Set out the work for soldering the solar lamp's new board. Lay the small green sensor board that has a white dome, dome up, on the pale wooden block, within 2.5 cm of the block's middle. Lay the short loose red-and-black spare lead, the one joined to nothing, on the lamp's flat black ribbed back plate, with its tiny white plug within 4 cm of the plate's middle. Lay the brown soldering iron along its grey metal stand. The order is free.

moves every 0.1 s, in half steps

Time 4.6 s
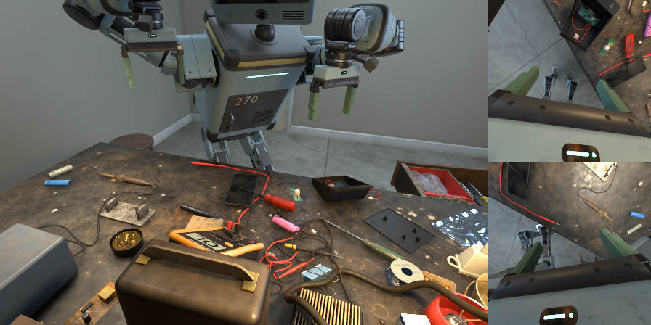C529 R446539422499600499410499456110e388495472 L559559422500600500411500455110e611516477

L500500500500500500490
L507506493500492500500
L518516480502478502481
L528524469502468504500
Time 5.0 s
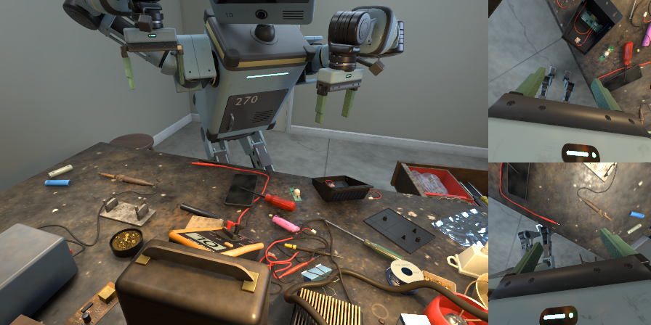C529 R446539422499600499410499456110e388495472 L562561419499600500416500446089e611517477

L532528467502466504490
L532528467502466504500
L530526467502466502489
L528526467502466502500
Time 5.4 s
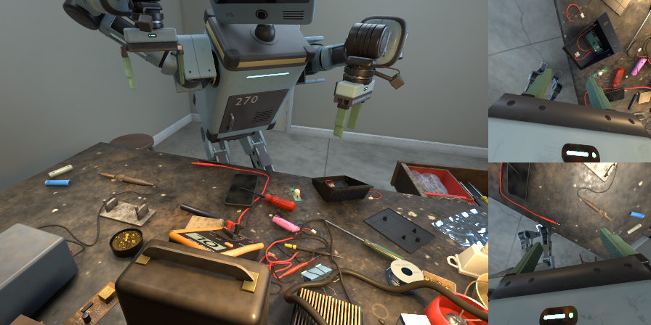C529 R446539422499600499410499456110e388495472 L569567412496600501433499426068e612521476

L528526467502466504490
L530526467502466504500
L530526467502466502489
L530526467502466502500
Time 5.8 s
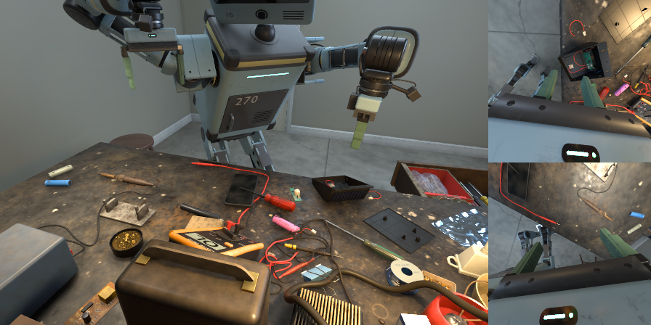C529 R446539422499600499410499456110e388495472 L574572405494600502451498413046e611525474

L530524467502466504490
L530526467502466504500
L530528467500466502489
L528532469502464502500
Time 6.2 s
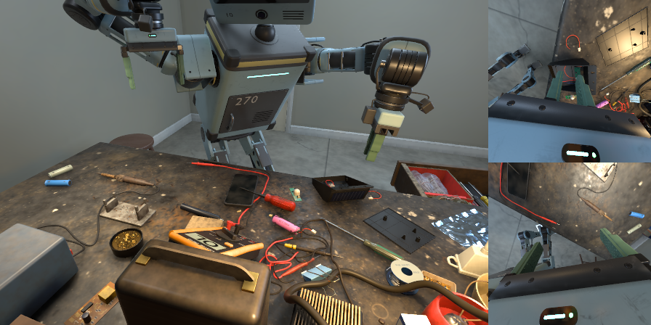C529 R446539422499600499410499456110e388495472 L582579397490600500479498402025e608529472

L525534471502464504494
L519538472502468504500
L517546476500472502500
L512556479500474502500
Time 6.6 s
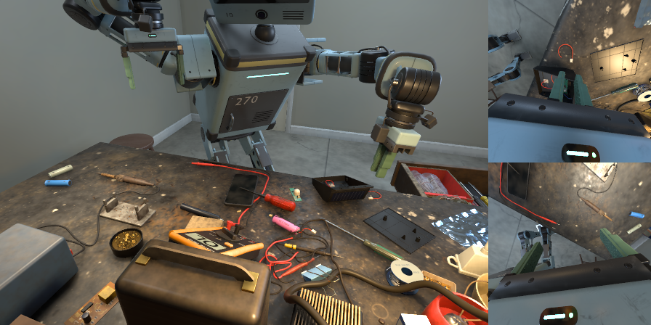C529 R446539422499600499410499456110e388495472 L586588392488599499502499400019e604534469

L508568483502476502500
L503568488502480502500
L497554494500486502500
L498532498498492500500
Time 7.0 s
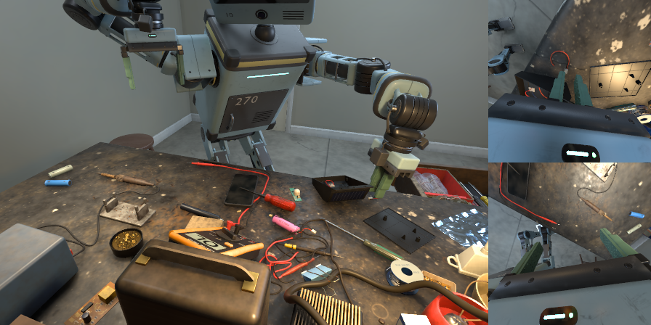C529 R446539421499600499410499456110e388495472 L586601390486599498516500401019e602542467

hold
L500500500
hold
hold
L500500504
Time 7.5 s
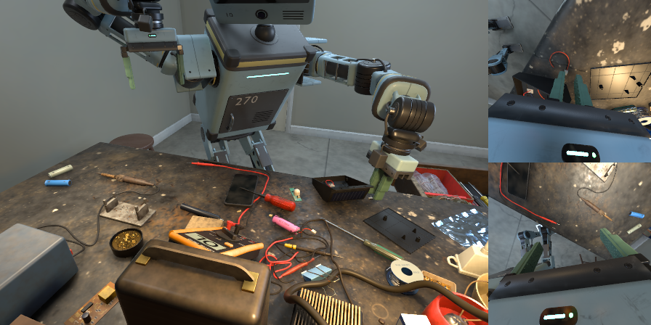C529 R446539422499600499410499456110e388495472 L586602390487599498516500401019e602543467

L499504508
L499506508
L499506508
L499508508
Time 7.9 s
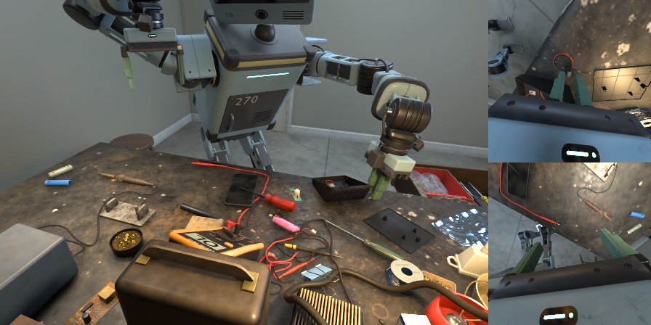C529 R446539422499600499410499456110e388495472 L586603392487599498516500401019e605543469

L500510504
L498510500
L500512500
L500512500
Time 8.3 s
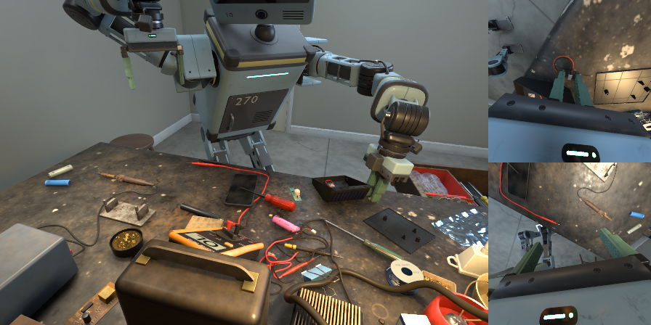C529 R446539422499600499410499456110e388495472 L586605392487599498516500401019e605544469

L500512500
L500500500
hold
hold
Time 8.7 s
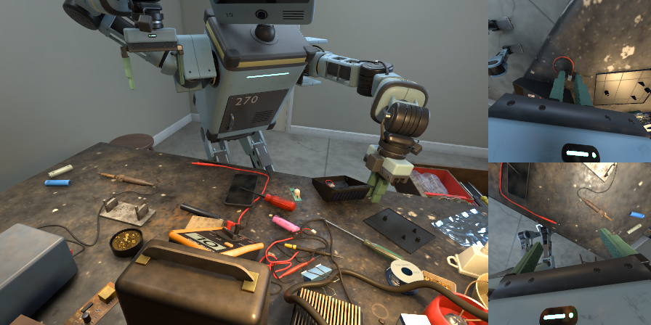C529 R446539422499600499410499456110e388495472 L586606392487599498516500401019e605544469

hold
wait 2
L500500500500500500494
L500498500500500500488
hold
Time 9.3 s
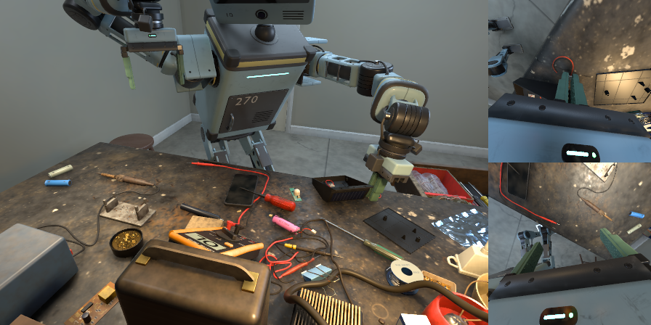C529 R446539422499600499410499456110e388495472 L586605392487599498516500401006e605544469

L500498500
L500492500
L500482500500500500497
L500472500
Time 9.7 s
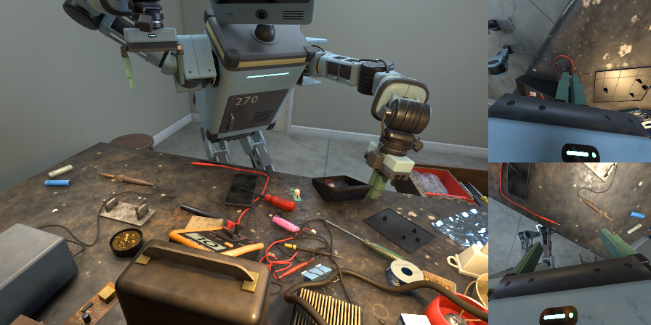C529 R446539422499600499410499456110e388495472 L586603392487599498516500401006e605543469

L500466500
L500468498500500500507
L500476500
L500488500
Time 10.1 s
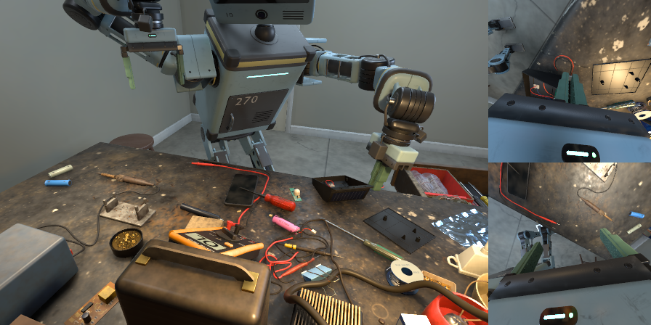C529 R446539422499600499410499456110e388495472 L586597392487599498516500401006e606540469

L500496500
hold
hold
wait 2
L503498476488504499500
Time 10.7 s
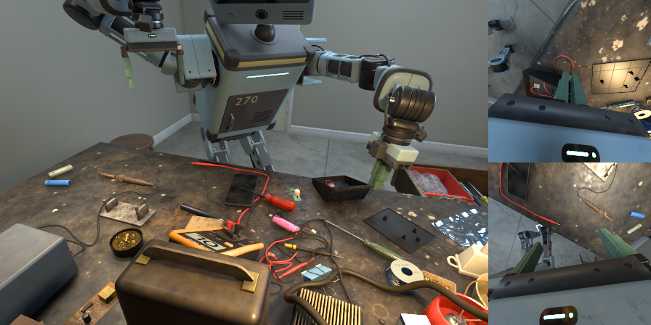C529 R446539422499600499410499456110e388495472 L586597391487599497516499401006e606540469

L506496450474506495500
L507496440466508494500
L507496440466508494500
L509496441466508494500
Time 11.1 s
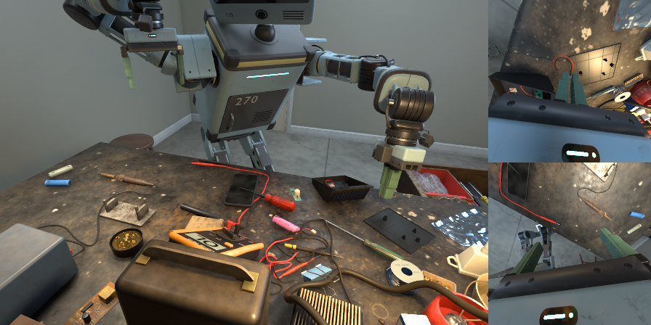C529 R446539422499600499410499456110e388495472 L588596379490596474509475404006e605540469

L507496440465508492500
L507500442465508492500
L506506444468508494500
L507518453478506496500
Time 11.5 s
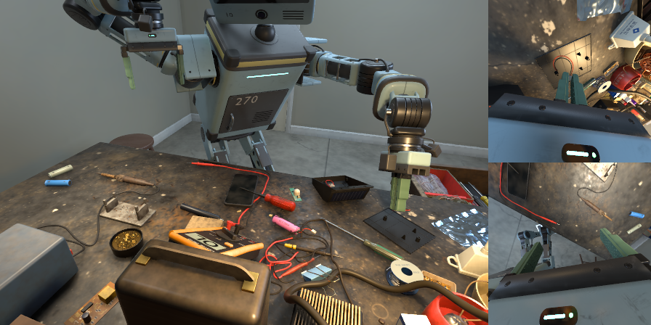C529 R446539422499600499410499456110e388495472 L589596368492589455503455411006e605543469

L504528464
L502532478496500500500
L501526488
L502516496
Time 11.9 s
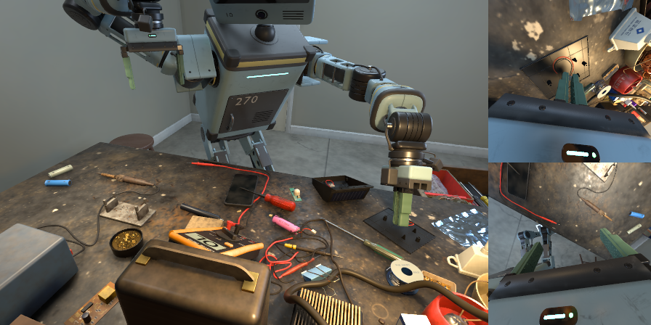C529 R446539422499600499410499456110e388495472 L590602362492586450501450413006e599548466

hold
hold
hold
R491522495500490500492 L500500500500500500511
R479546492500480500479 L500496502
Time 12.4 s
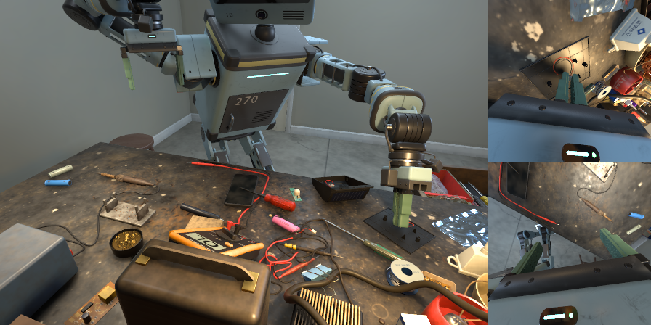C529 R445541421499600499412499453109e387496471 L590602362492586450501450413007e598548466

R467564486500474500500 L501476512
R461572486500468500482 L505450527
R461576486500466500500 L511434548
R461576486500466500487 L513430566
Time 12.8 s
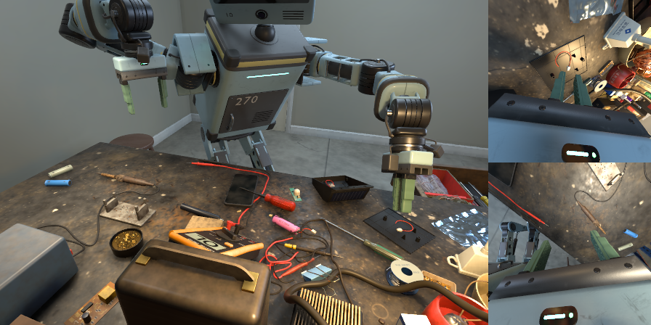C529 R437556418500600500424500435077e380509470 L590593368493586450501450413017e609542471

R459578485500466500500 L519434579
R459576485500468500488 L520442587
R459576485500468502500 L522446591e571458568
R461578486500466502489 L522446591e563458569
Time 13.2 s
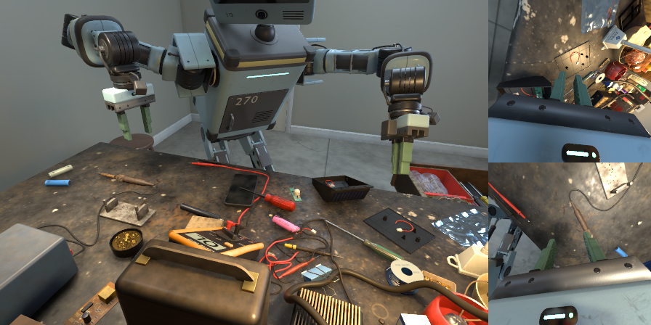C529 R427573415500600500442500418051e377514472 L595580386493586450501449414017e627532485

R463578486498468500500 L522448587e553466568
R463578486498470500500 L521452581e545470567
R469574488500476500500 L515464564e532478554
R475570489500482500500 L509474543e520492534
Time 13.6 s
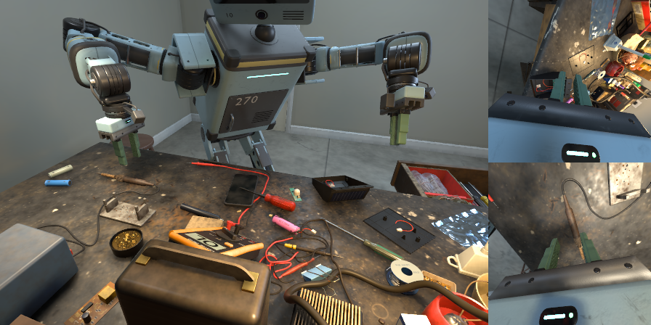C529 R420588412500600500460500408040e377516472 L599571401493586449501449414017e637526499

R481558492500488500500 L506488521e510498517
R489542495500492500500
R494520497
R498506500
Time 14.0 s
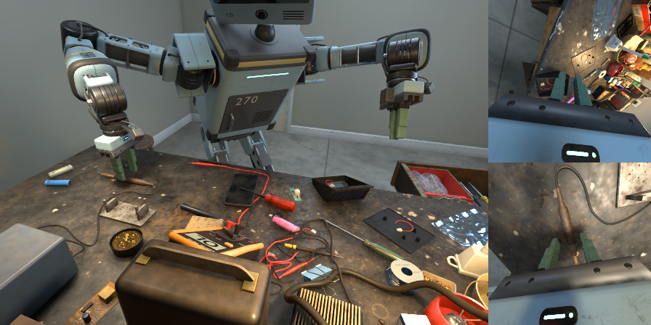C529 R416599410500600500468500405040e377518470 L600568405492586450501450413017e638525502

L500498500
hold
L500500500
hold
R500502500
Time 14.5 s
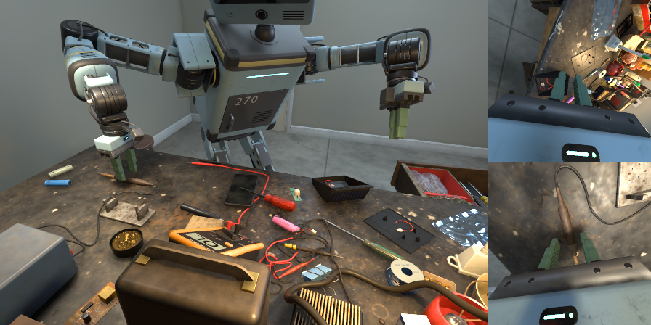C529 R416599411500600500468500405040e377518470 L600568405492586450501450413017e638525502

R500506500500498500500
R500510498
R500510498
R500510500
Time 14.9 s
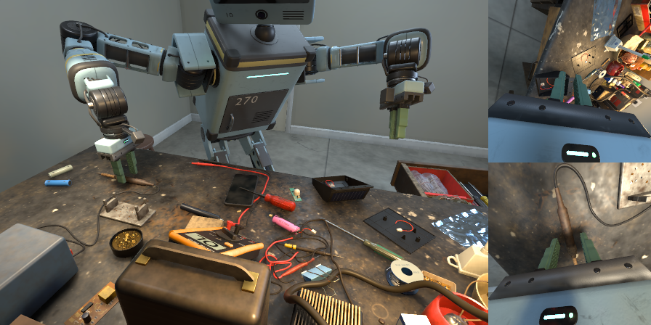C529 R416601410500600500469500405040e377518469 L600568405492586450501450413017e638525502

R500512500
R500512500
R500512500
R500510500
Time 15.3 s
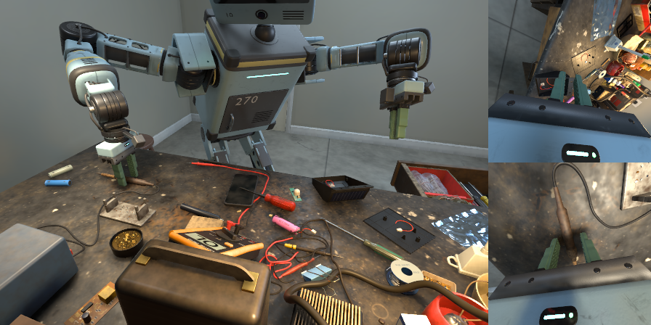C529 R416604410500600500469500405040e377519468 L600568405492586450501450413017e638525502

R500510500
R500512500
R500512500
R500500500
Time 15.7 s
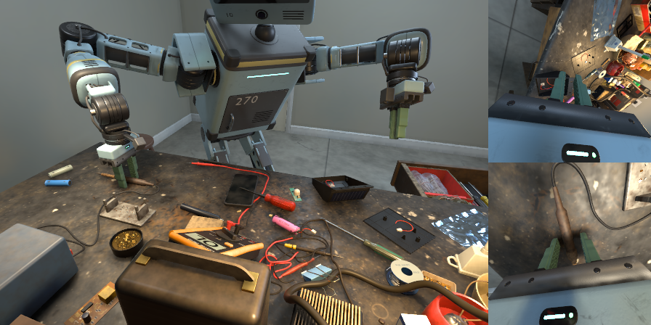C529 R416605410500600500469500405040e377519467 L600568406492586450501450413017e638525502

hold
hold
hold
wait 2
R500500500500500500487
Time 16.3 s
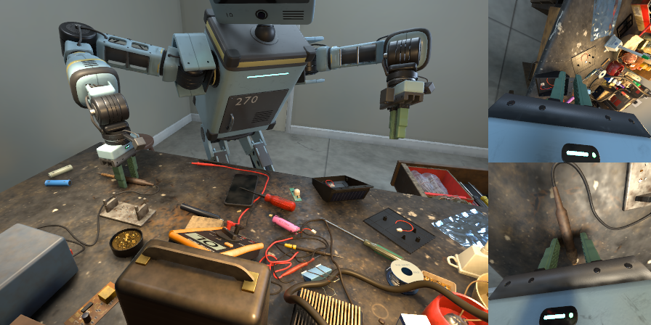C529 R416605410500600500469500405040e377519467 L600568405492586450501450413017e638525502

R500498500
R500496500500500500479
hold
hold
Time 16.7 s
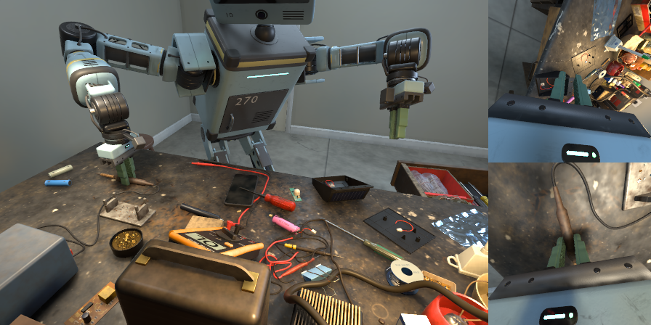C529 R416605410500600500469500405018e377519468 L600568405492586450501450413017e638525502

hold
R500498500
R500490500
R500480500
R500468500
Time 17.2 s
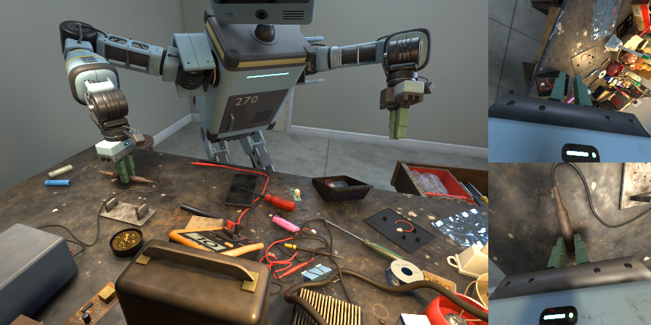C529 R416602410500600500469500405018e377518468 L600568405492586450501450413017e638525502

R500462500
R500464500
R498472500
hold
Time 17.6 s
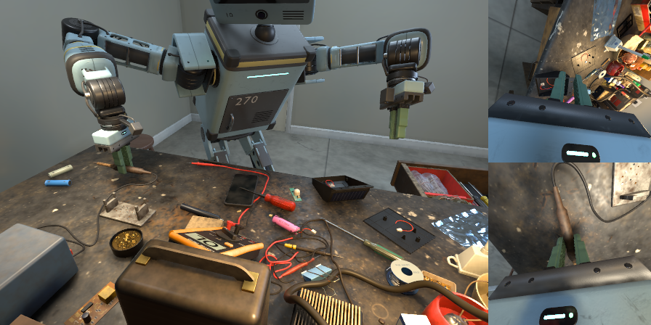C529 R416595410500600500469500405018e377516471 L600568405492586450501450413017e638525502

R500496500
hold
hold
R515496477508500497500
R531492453517500496500
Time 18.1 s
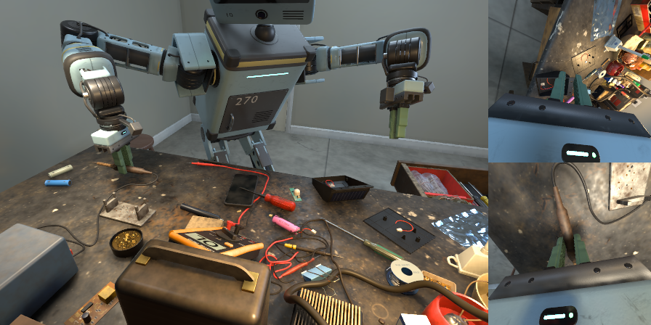C529 R418594407502600504469504405018e377518468 L600568406492586450501450413017e638525502

R548490433525500493500
R555488424529500491500
R547488419529500491500
R537490418527500493500
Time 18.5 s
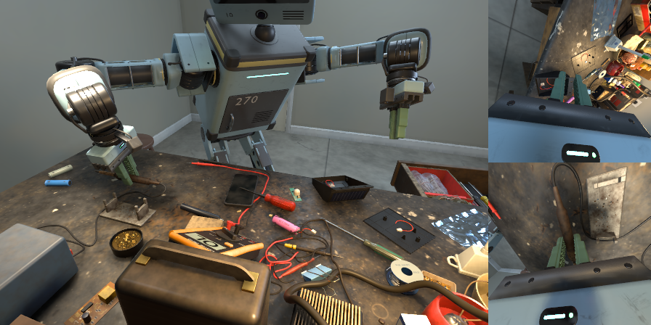C529 R427592393508597523470524408018e383540445 L600568405492586450501450413017e638525502

R521494420519500496500
R508496426512500497500e567554427
R499496439508500499500e550510447
R495496453504500500500e534488464
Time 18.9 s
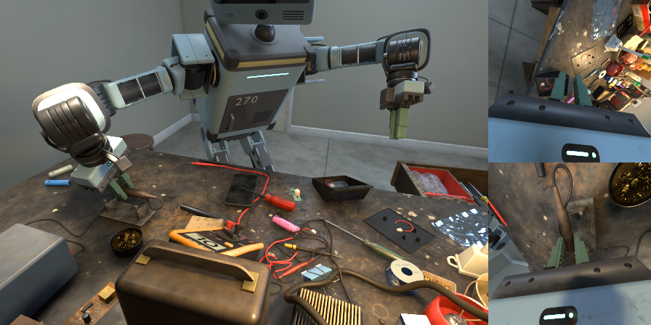C529 R430591376512593536471538412018e396554428 L600568405492586450501450413017e638525502

R493498473e516486482
hold
hold
R500500500
hold
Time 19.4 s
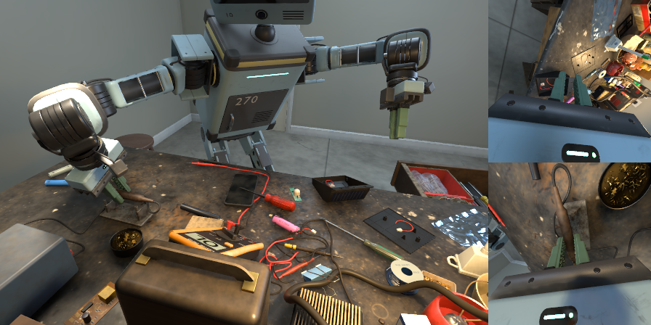C529 R429591374512593535470537412018e398552426 L600568405492586450501450413017e638525502

R500502502500500496500
R500502504499500494500
R497504506497500492500
R497504506497500492500
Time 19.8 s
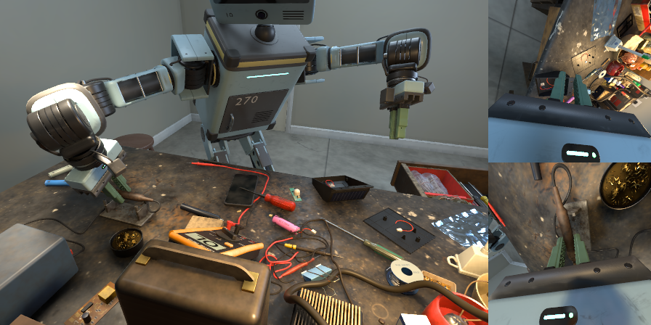C529 R429592375515593534472537412018e397552428 L600568405492586450501450413017e638525502

R499504506497500492500
R500504504497500492500
R500508504
R500510502
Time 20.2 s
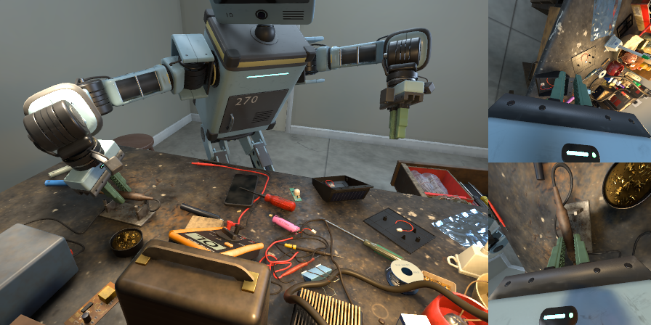C529 R429593376520592532474537411018e394551430 L600568405492586450501450413017e638525502

R500512500
R500512500
R500512500
R500512500
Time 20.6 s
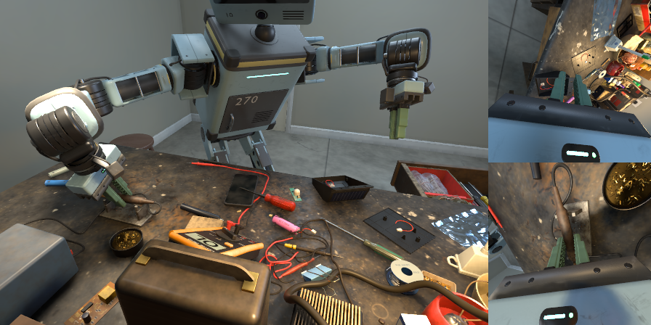C529 R429595376520592532474537411018e394552430 L600568405492586450501450413017e638525502

R500510500
R500510500
R500512500
R500500500
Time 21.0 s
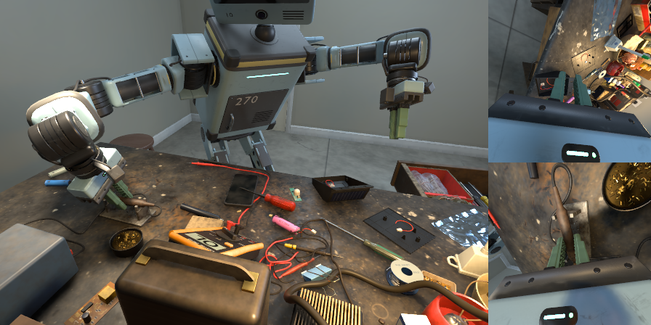C529 R429597376521592532474537411018e394552431 L600568405492586450501450413017e638525502

hold
hold
hold
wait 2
R500500500500500500520
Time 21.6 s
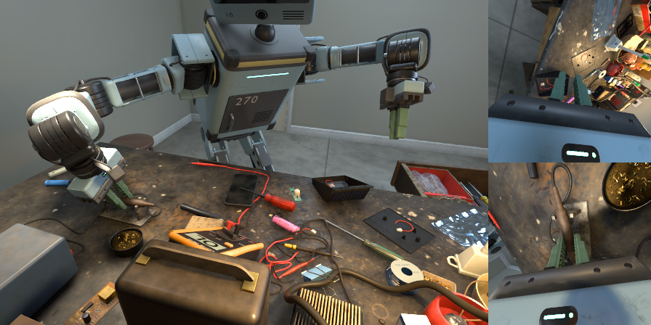C529 R429597376520592532474537411018e394552430 L600568405492586450501450413017e638525502

hold
hold
hold
hold
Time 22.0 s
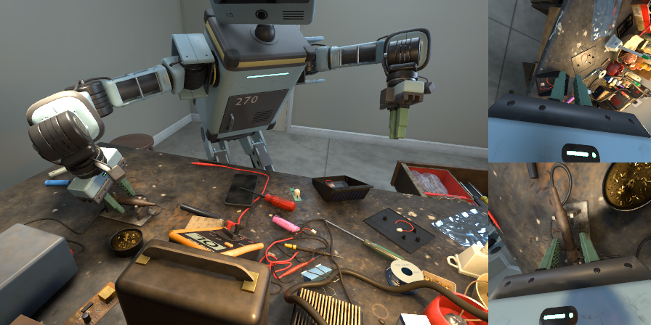C529 R429597376520592532474537411038e394552430 L600568405492586450501450413017e638525502

R497482494
R492456485
R513446487500506502500
R550454500497514506500
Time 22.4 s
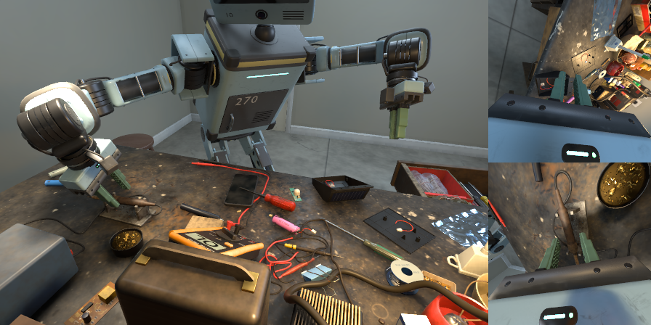C529 R429590374521593532472537411038e396551428 L600568405492586450501450413017e638525502

R579470511497522508500
R596486519495526508500
R604498524495528509500
R606500526495530509500
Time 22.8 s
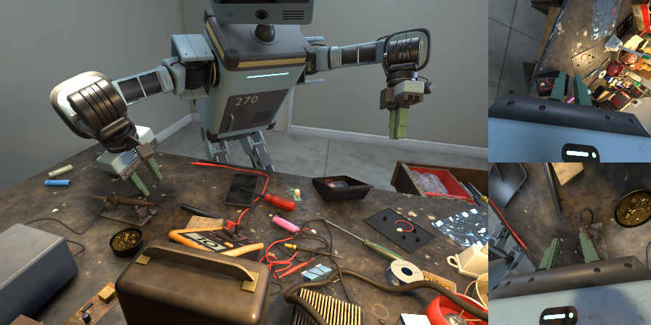C529 R449586377519595525454531417038e399553426 L600568405492586450501450413017e638525502

R606500526495530508500e529508477
R606500526495530508500
R604500526495530509500
R604500526495530509497
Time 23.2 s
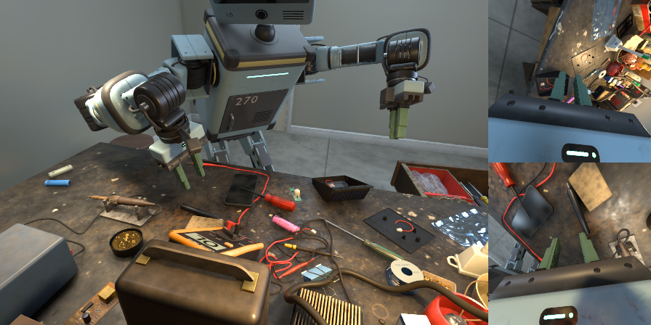C529 R472586382517597518435524428038e407556420 L600568405492586450501450413017e638525502

R604500526495530509500
R604500526495530508500
R604500526495530508500e573494464
R602500526495530509500e574482466
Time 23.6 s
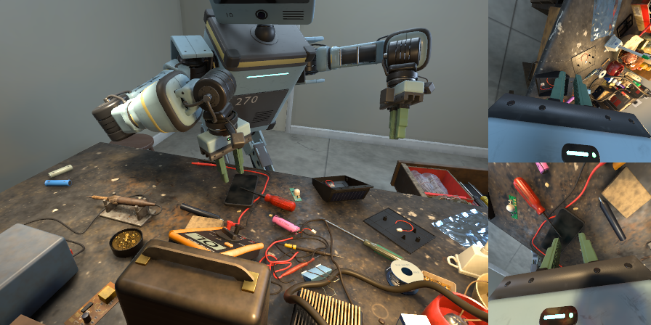C529 R495587388513599511419517444035e422557412 L600568405492586450501450413017e638525502

R602498526495532509500e584486469
R602498526495530509500e590478472
R602504526495530509500e593480478
R600508525495530508500e596486485
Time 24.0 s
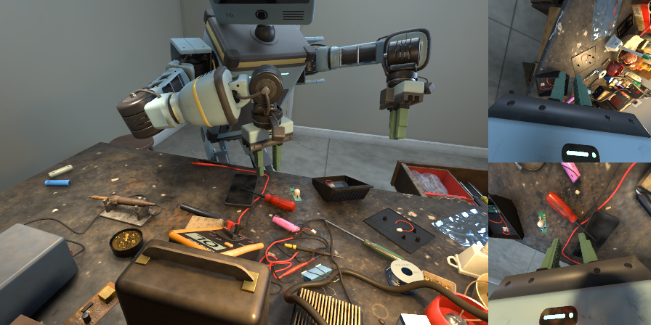C529 R517587393507600505407508464035e442553405 L600568405492586450501450413017e638525502

R588524522495528508500e589492492
R573544516495528508500
R551550512495524506500
R529548507495518506500
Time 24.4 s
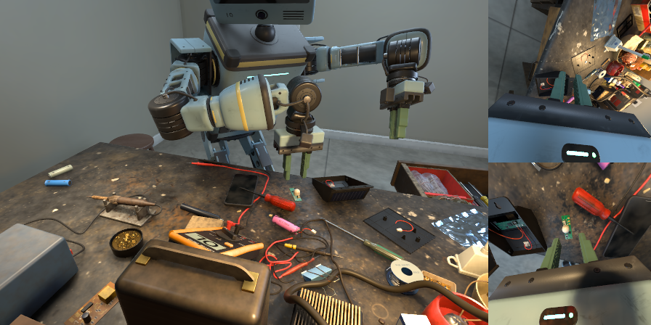C529 R533593396502600502402502481035e459554405 L600568405492586450501450413017e638525502

R512532503498512504500
R504514502
R500502500
hold
hold
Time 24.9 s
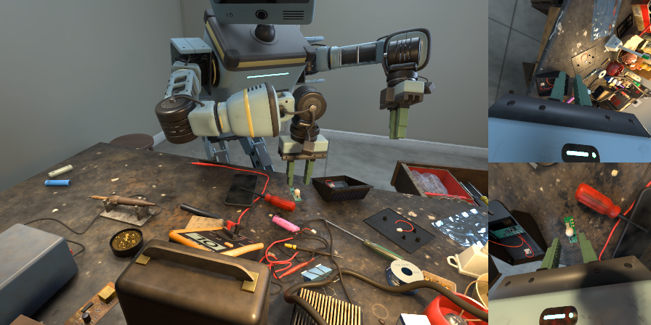C529 R535599397500600500401500489035e461556405 L600568405492586450501450413017e638525502

R500500500
hold
R500506500
R498510498
R498510498
R498510498
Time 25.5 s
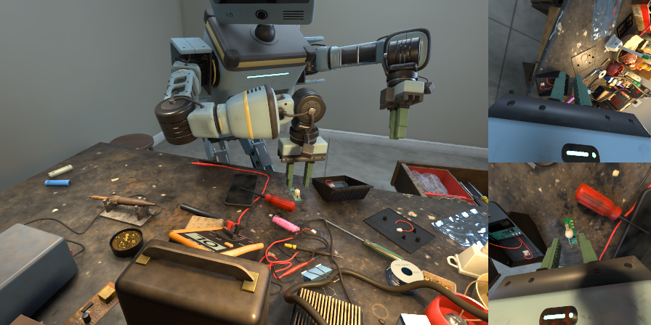C529 R535600397500600500401500489035e461557405 L600568405492586450501450413017e638525502

R498510498
R498510498
R500512498
R500512500
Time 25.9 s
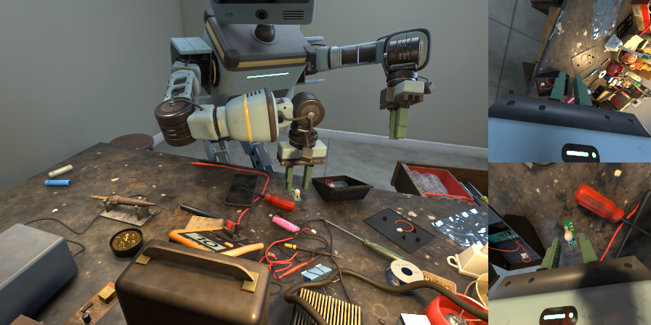C529 R535603396500600500401500489035e460558405 L600568405492586450501450413017e638525502

R500512500
R500512500
R500512500
R500510500
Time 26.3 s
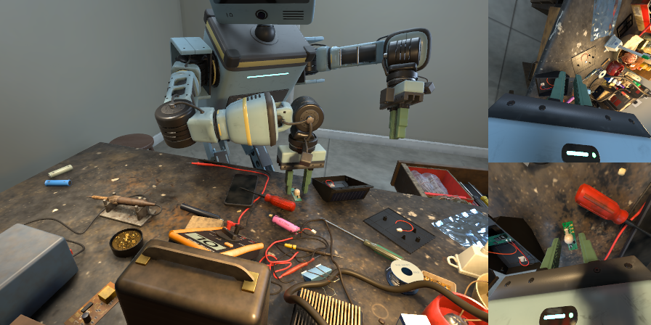C529 R535605396500600500401500489035e460559406 L600568405492586450501450413017e638525502

R500510500
R500512500
R500512500
R500500500
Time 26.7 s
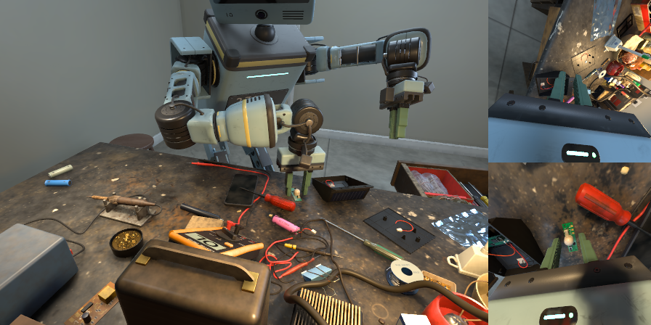C529 R535607396500600500401500489035e460560406 L600568405492586450501450413017e638525502

hold
hold
hold
hold
hold
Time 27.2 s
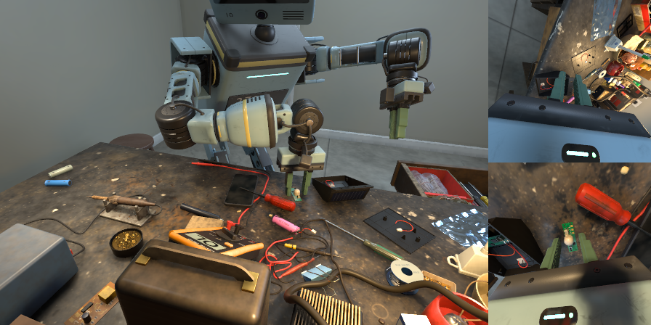C529 R535607396500600500401500489035e460560406 L600568405492586450501450413017e638525502

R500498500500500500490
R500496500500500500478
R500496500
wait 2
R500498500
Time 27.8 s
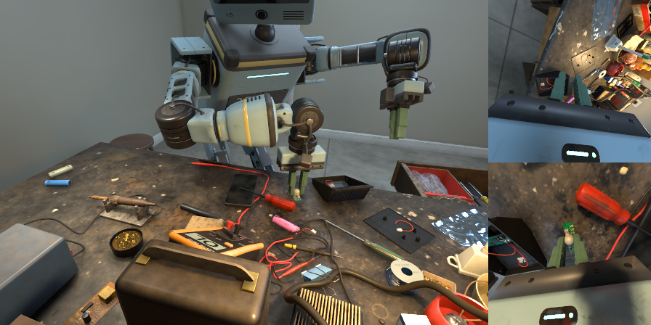C529 R535606396500600500401500489016e460560406 L600568405492586450501450413017e638525502

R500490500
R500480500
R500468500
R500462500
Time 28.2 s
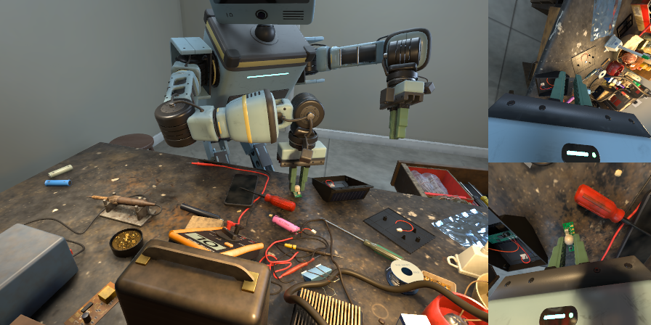C529 R535602396500600500401500489016e460558405 L600568405492586450501450413017e638525502

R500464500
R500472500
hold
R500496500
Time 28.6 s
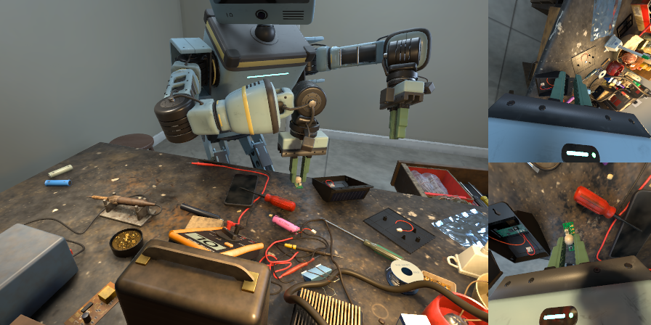C529 R535596396500600500401500488017e461555405 L600568405492586450501450413017e638525502

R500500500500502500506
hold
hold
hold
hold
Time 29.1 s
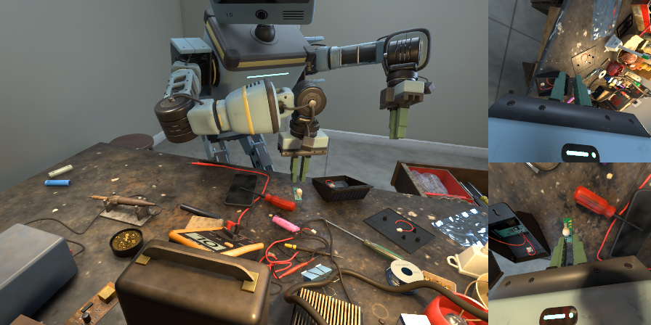C529 R535596396500600500401500489013e461556405 L600568405492586450501450413017e638525502

R500500500500500500521
R502504500500504500500
R502510500500508500500
R502512500500508500500
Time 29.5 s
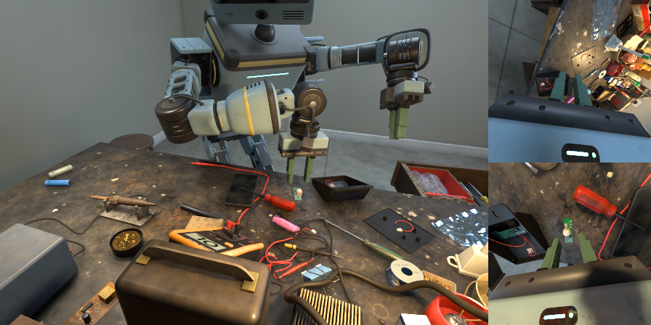C529 R535597396500600500400500492034e461556405 L600568405492586450501450413017e638525502

R502510500500508500500
R502510500500508500500
R502512500500508500500
R504512500500508500500
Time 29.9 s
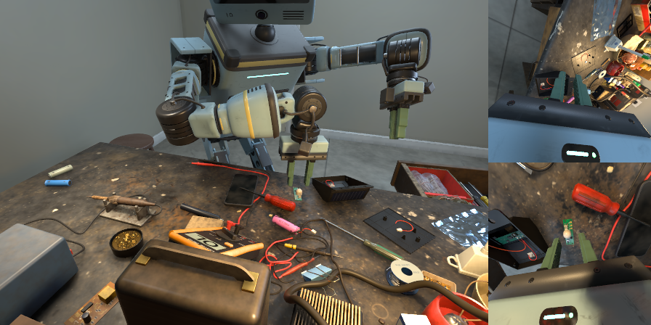C529 R535599396500600500400500498034e461557405 L600568405492586450501450413017e638525502

R504510500500508500500
R502510500500508500500
R502510500500510500500
R502512500500508500500
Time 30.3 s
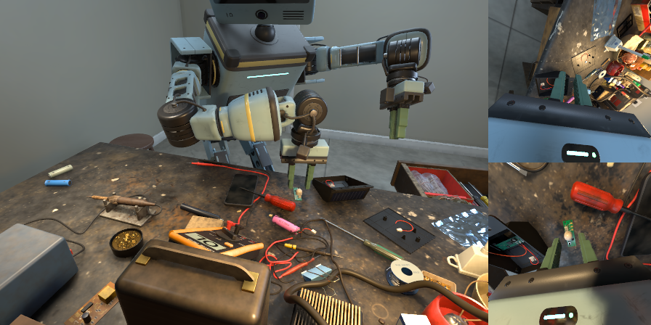C529 R536602396499600500400499505034e462559406 L600568405492586450501450413017e638525502

R502512500500508498500
R502512500
R500510500
R500510500
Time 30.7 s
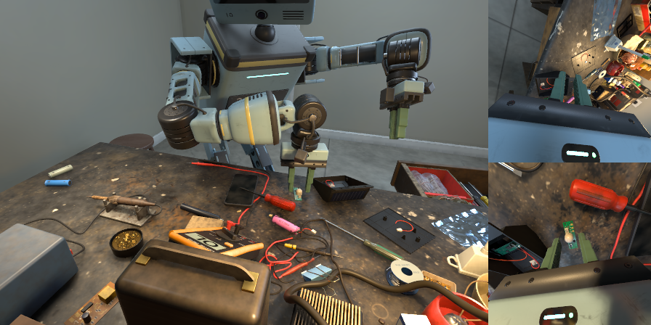C529 R536604396500600501400500509034e462560406 L600568405492586450501450413017e638525502

R500510500
R500512500
R500512500
R500512500
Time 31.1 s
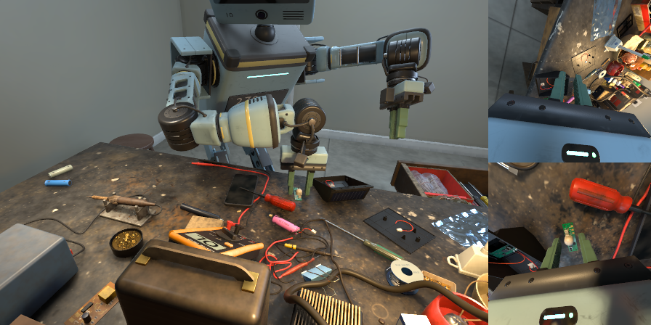C529 R536607396500600500400500508034e462562406 L600568405492586450501450413017e638525502

R500512500
R500500500
hold
hold
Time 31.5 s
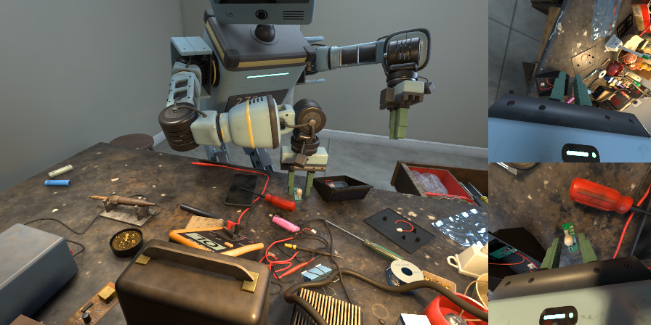C529 R536607396500600501400500508034e462562406 L600568405492586450501450413017e638525502

hold
hold
hold
R500498500500500500491
R500496500500500500479
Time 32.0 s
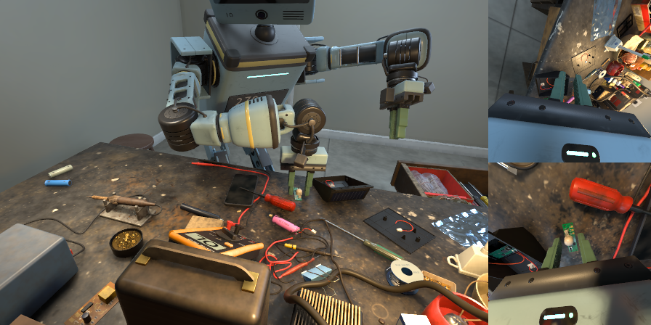C529 R536607396500600500400500508024e462562406 L600568405492586450501450413017e638525502

R500496500
hold
hold
R500498500
R500490500
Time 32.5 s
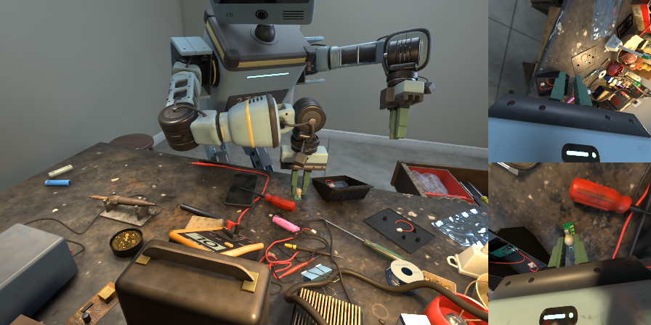C529 R536606396500600501400500508016e462561406 L600568405492586450501450413017e638525502

R500480500
R500468500
R500462500
R500464500
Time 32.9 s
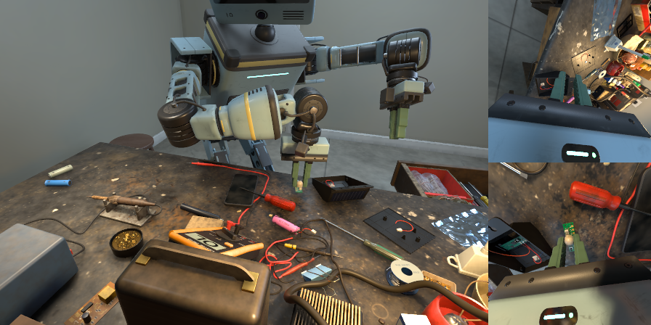C529 R536599396500600500400500508016e462559406 L600568405492586450501450413017e638525502

R500472500
R500486500500500502500
hold
hold
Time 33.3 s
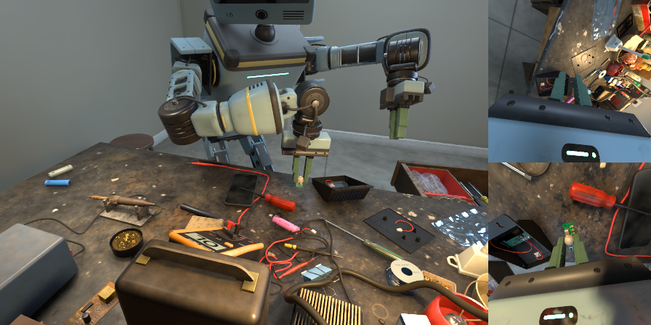C529 R536596396500600500400499508016e463557405 L600568405492586450501450413017e638525502

R500500500
R496498498500498500500
R479496488500488500500
R461494475500476500500
R445492468500468500500
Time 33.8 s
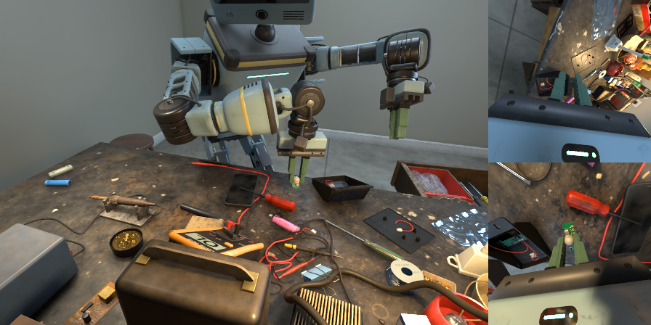C529 R532595394500600500400500499016e459557405 L600568405492586450501450413017e638525502

R442492465500466500500
R442492465500466500500
R444494465502466500500e450486500
R442496465502464502500
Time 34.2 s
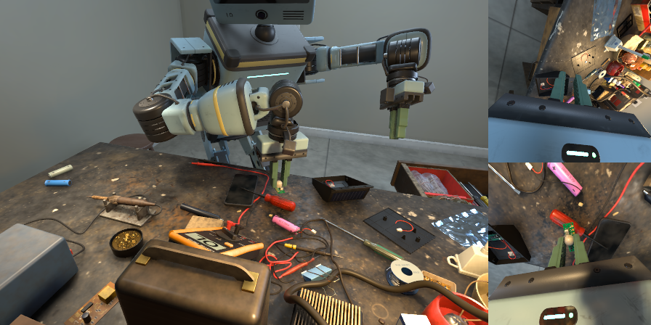C529 R521594388500600500403500477016e447555405 L600568405492586450501450413017e638525502

R442496465500464502500
R442496465500466500500
R442498465500466500500
R442500465500466502500
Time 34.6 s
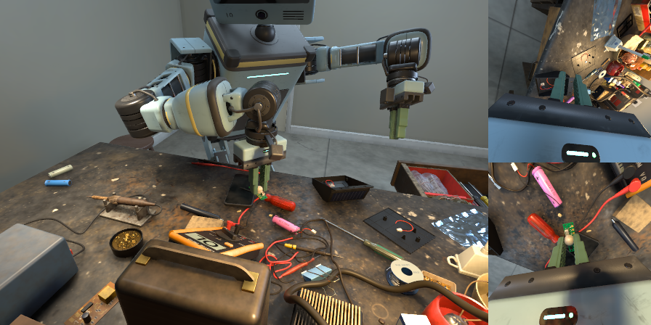C529 R506593379500600500414500449016e437553406 L600568405492586450501450413017e638525502

R442500465500464502500
R442500465500464500500
R442500463500464500500
R442500463500466500500
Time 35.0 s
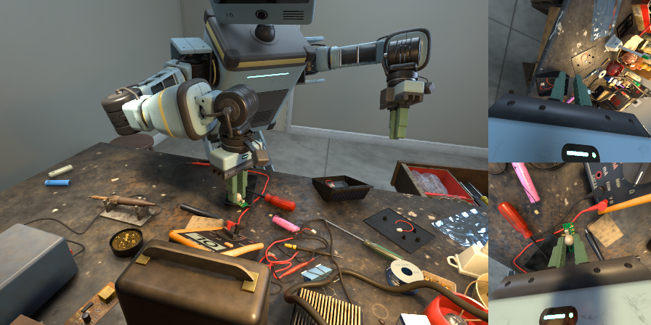C529 R493593372500600500431500428016e428552408 L600568405492586450501450413017e638525502

R442502465500466502500e467488510
R442508465500468502500
R445514468500472500500
R459528475500484500500
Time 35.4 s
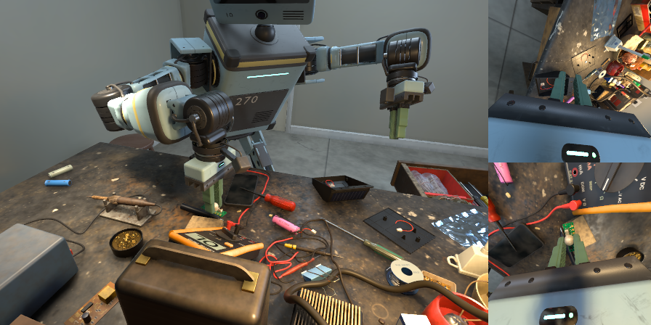C529 R482594365500600500447500415016e422551411 L600568405492586450501450413017e638525502

R474538483
R487536492
R494526497500500500500
R500512500
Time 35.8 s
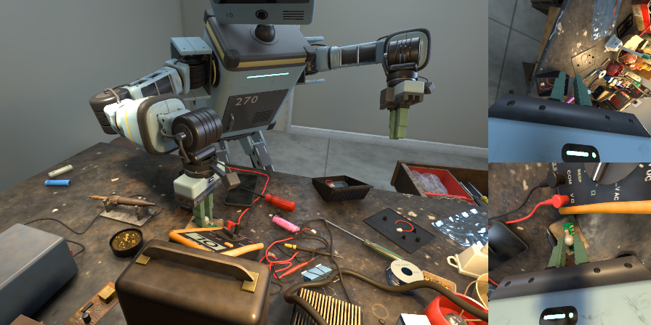C529 R476601362500600500451500413016e420554412 L600568405492586450501450413017e638525502

hold
hold
hold
R500500500500500500516
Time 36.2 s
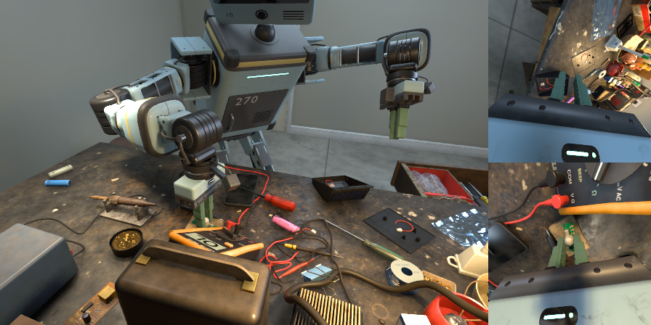C529 R477602362500600500451500413017e420554412 L600568405492586450501450413017e638525502

hold
hold
hold
R500488500
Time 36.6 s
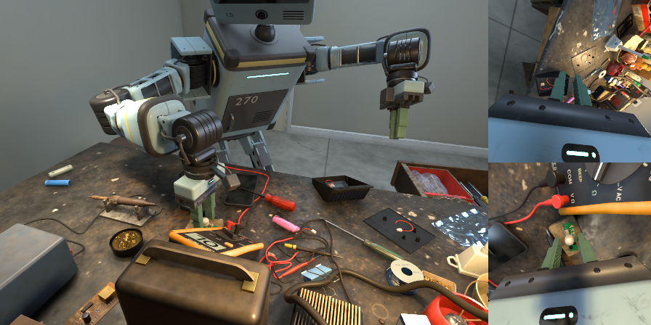C529 R477602362500600500451500413032e420554412 L600568405492586450501450413017e638525502

R500466500
R503444510
R507430527
R509430545e488470503
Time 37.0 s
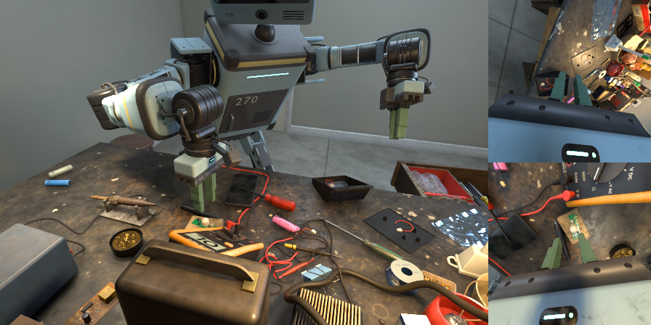C529 R478589366500600500451500413032e419550412 L600568405492586450501450413017e638525502

R515438562
R518446572
R518448576
R516452574e492470503
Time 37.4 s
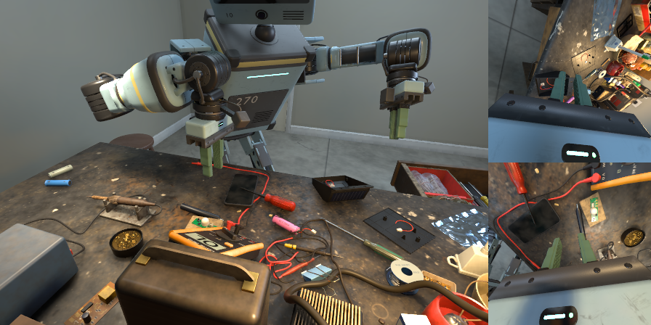C529 R482577382500600499452499412032e417546413 L600568405492586450501450413017e638525502

R516454570e492464503
R513460560e498466502
R511472544e498474502
R507484525e502482500
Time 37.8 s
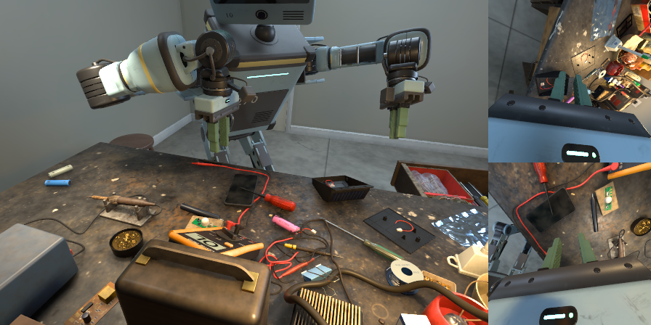C529 R485570393500600500452499413032e416539413 L600568405492586450501450413017e638525502

R503494510
hold
hold
hold
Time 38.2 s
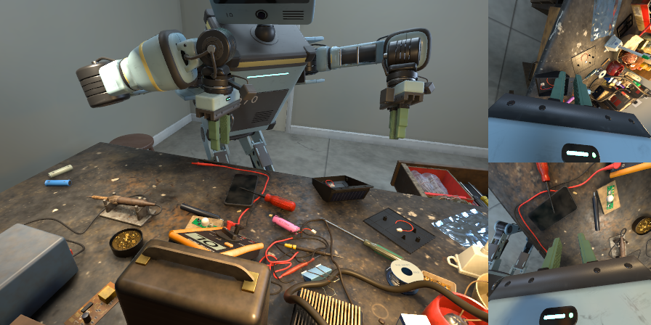C529 R485569394500600500452500412032e416538413 L600568405492586450501450413017e638525502

hold
hold
hold
hold
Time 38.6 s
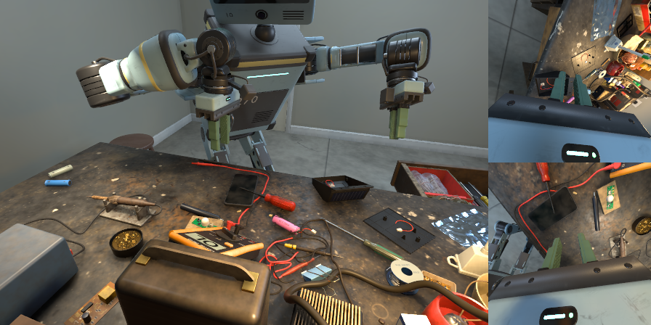C529 R485569394500600500452500412032e416538413 L600568405492586450501450413017e638525502

done
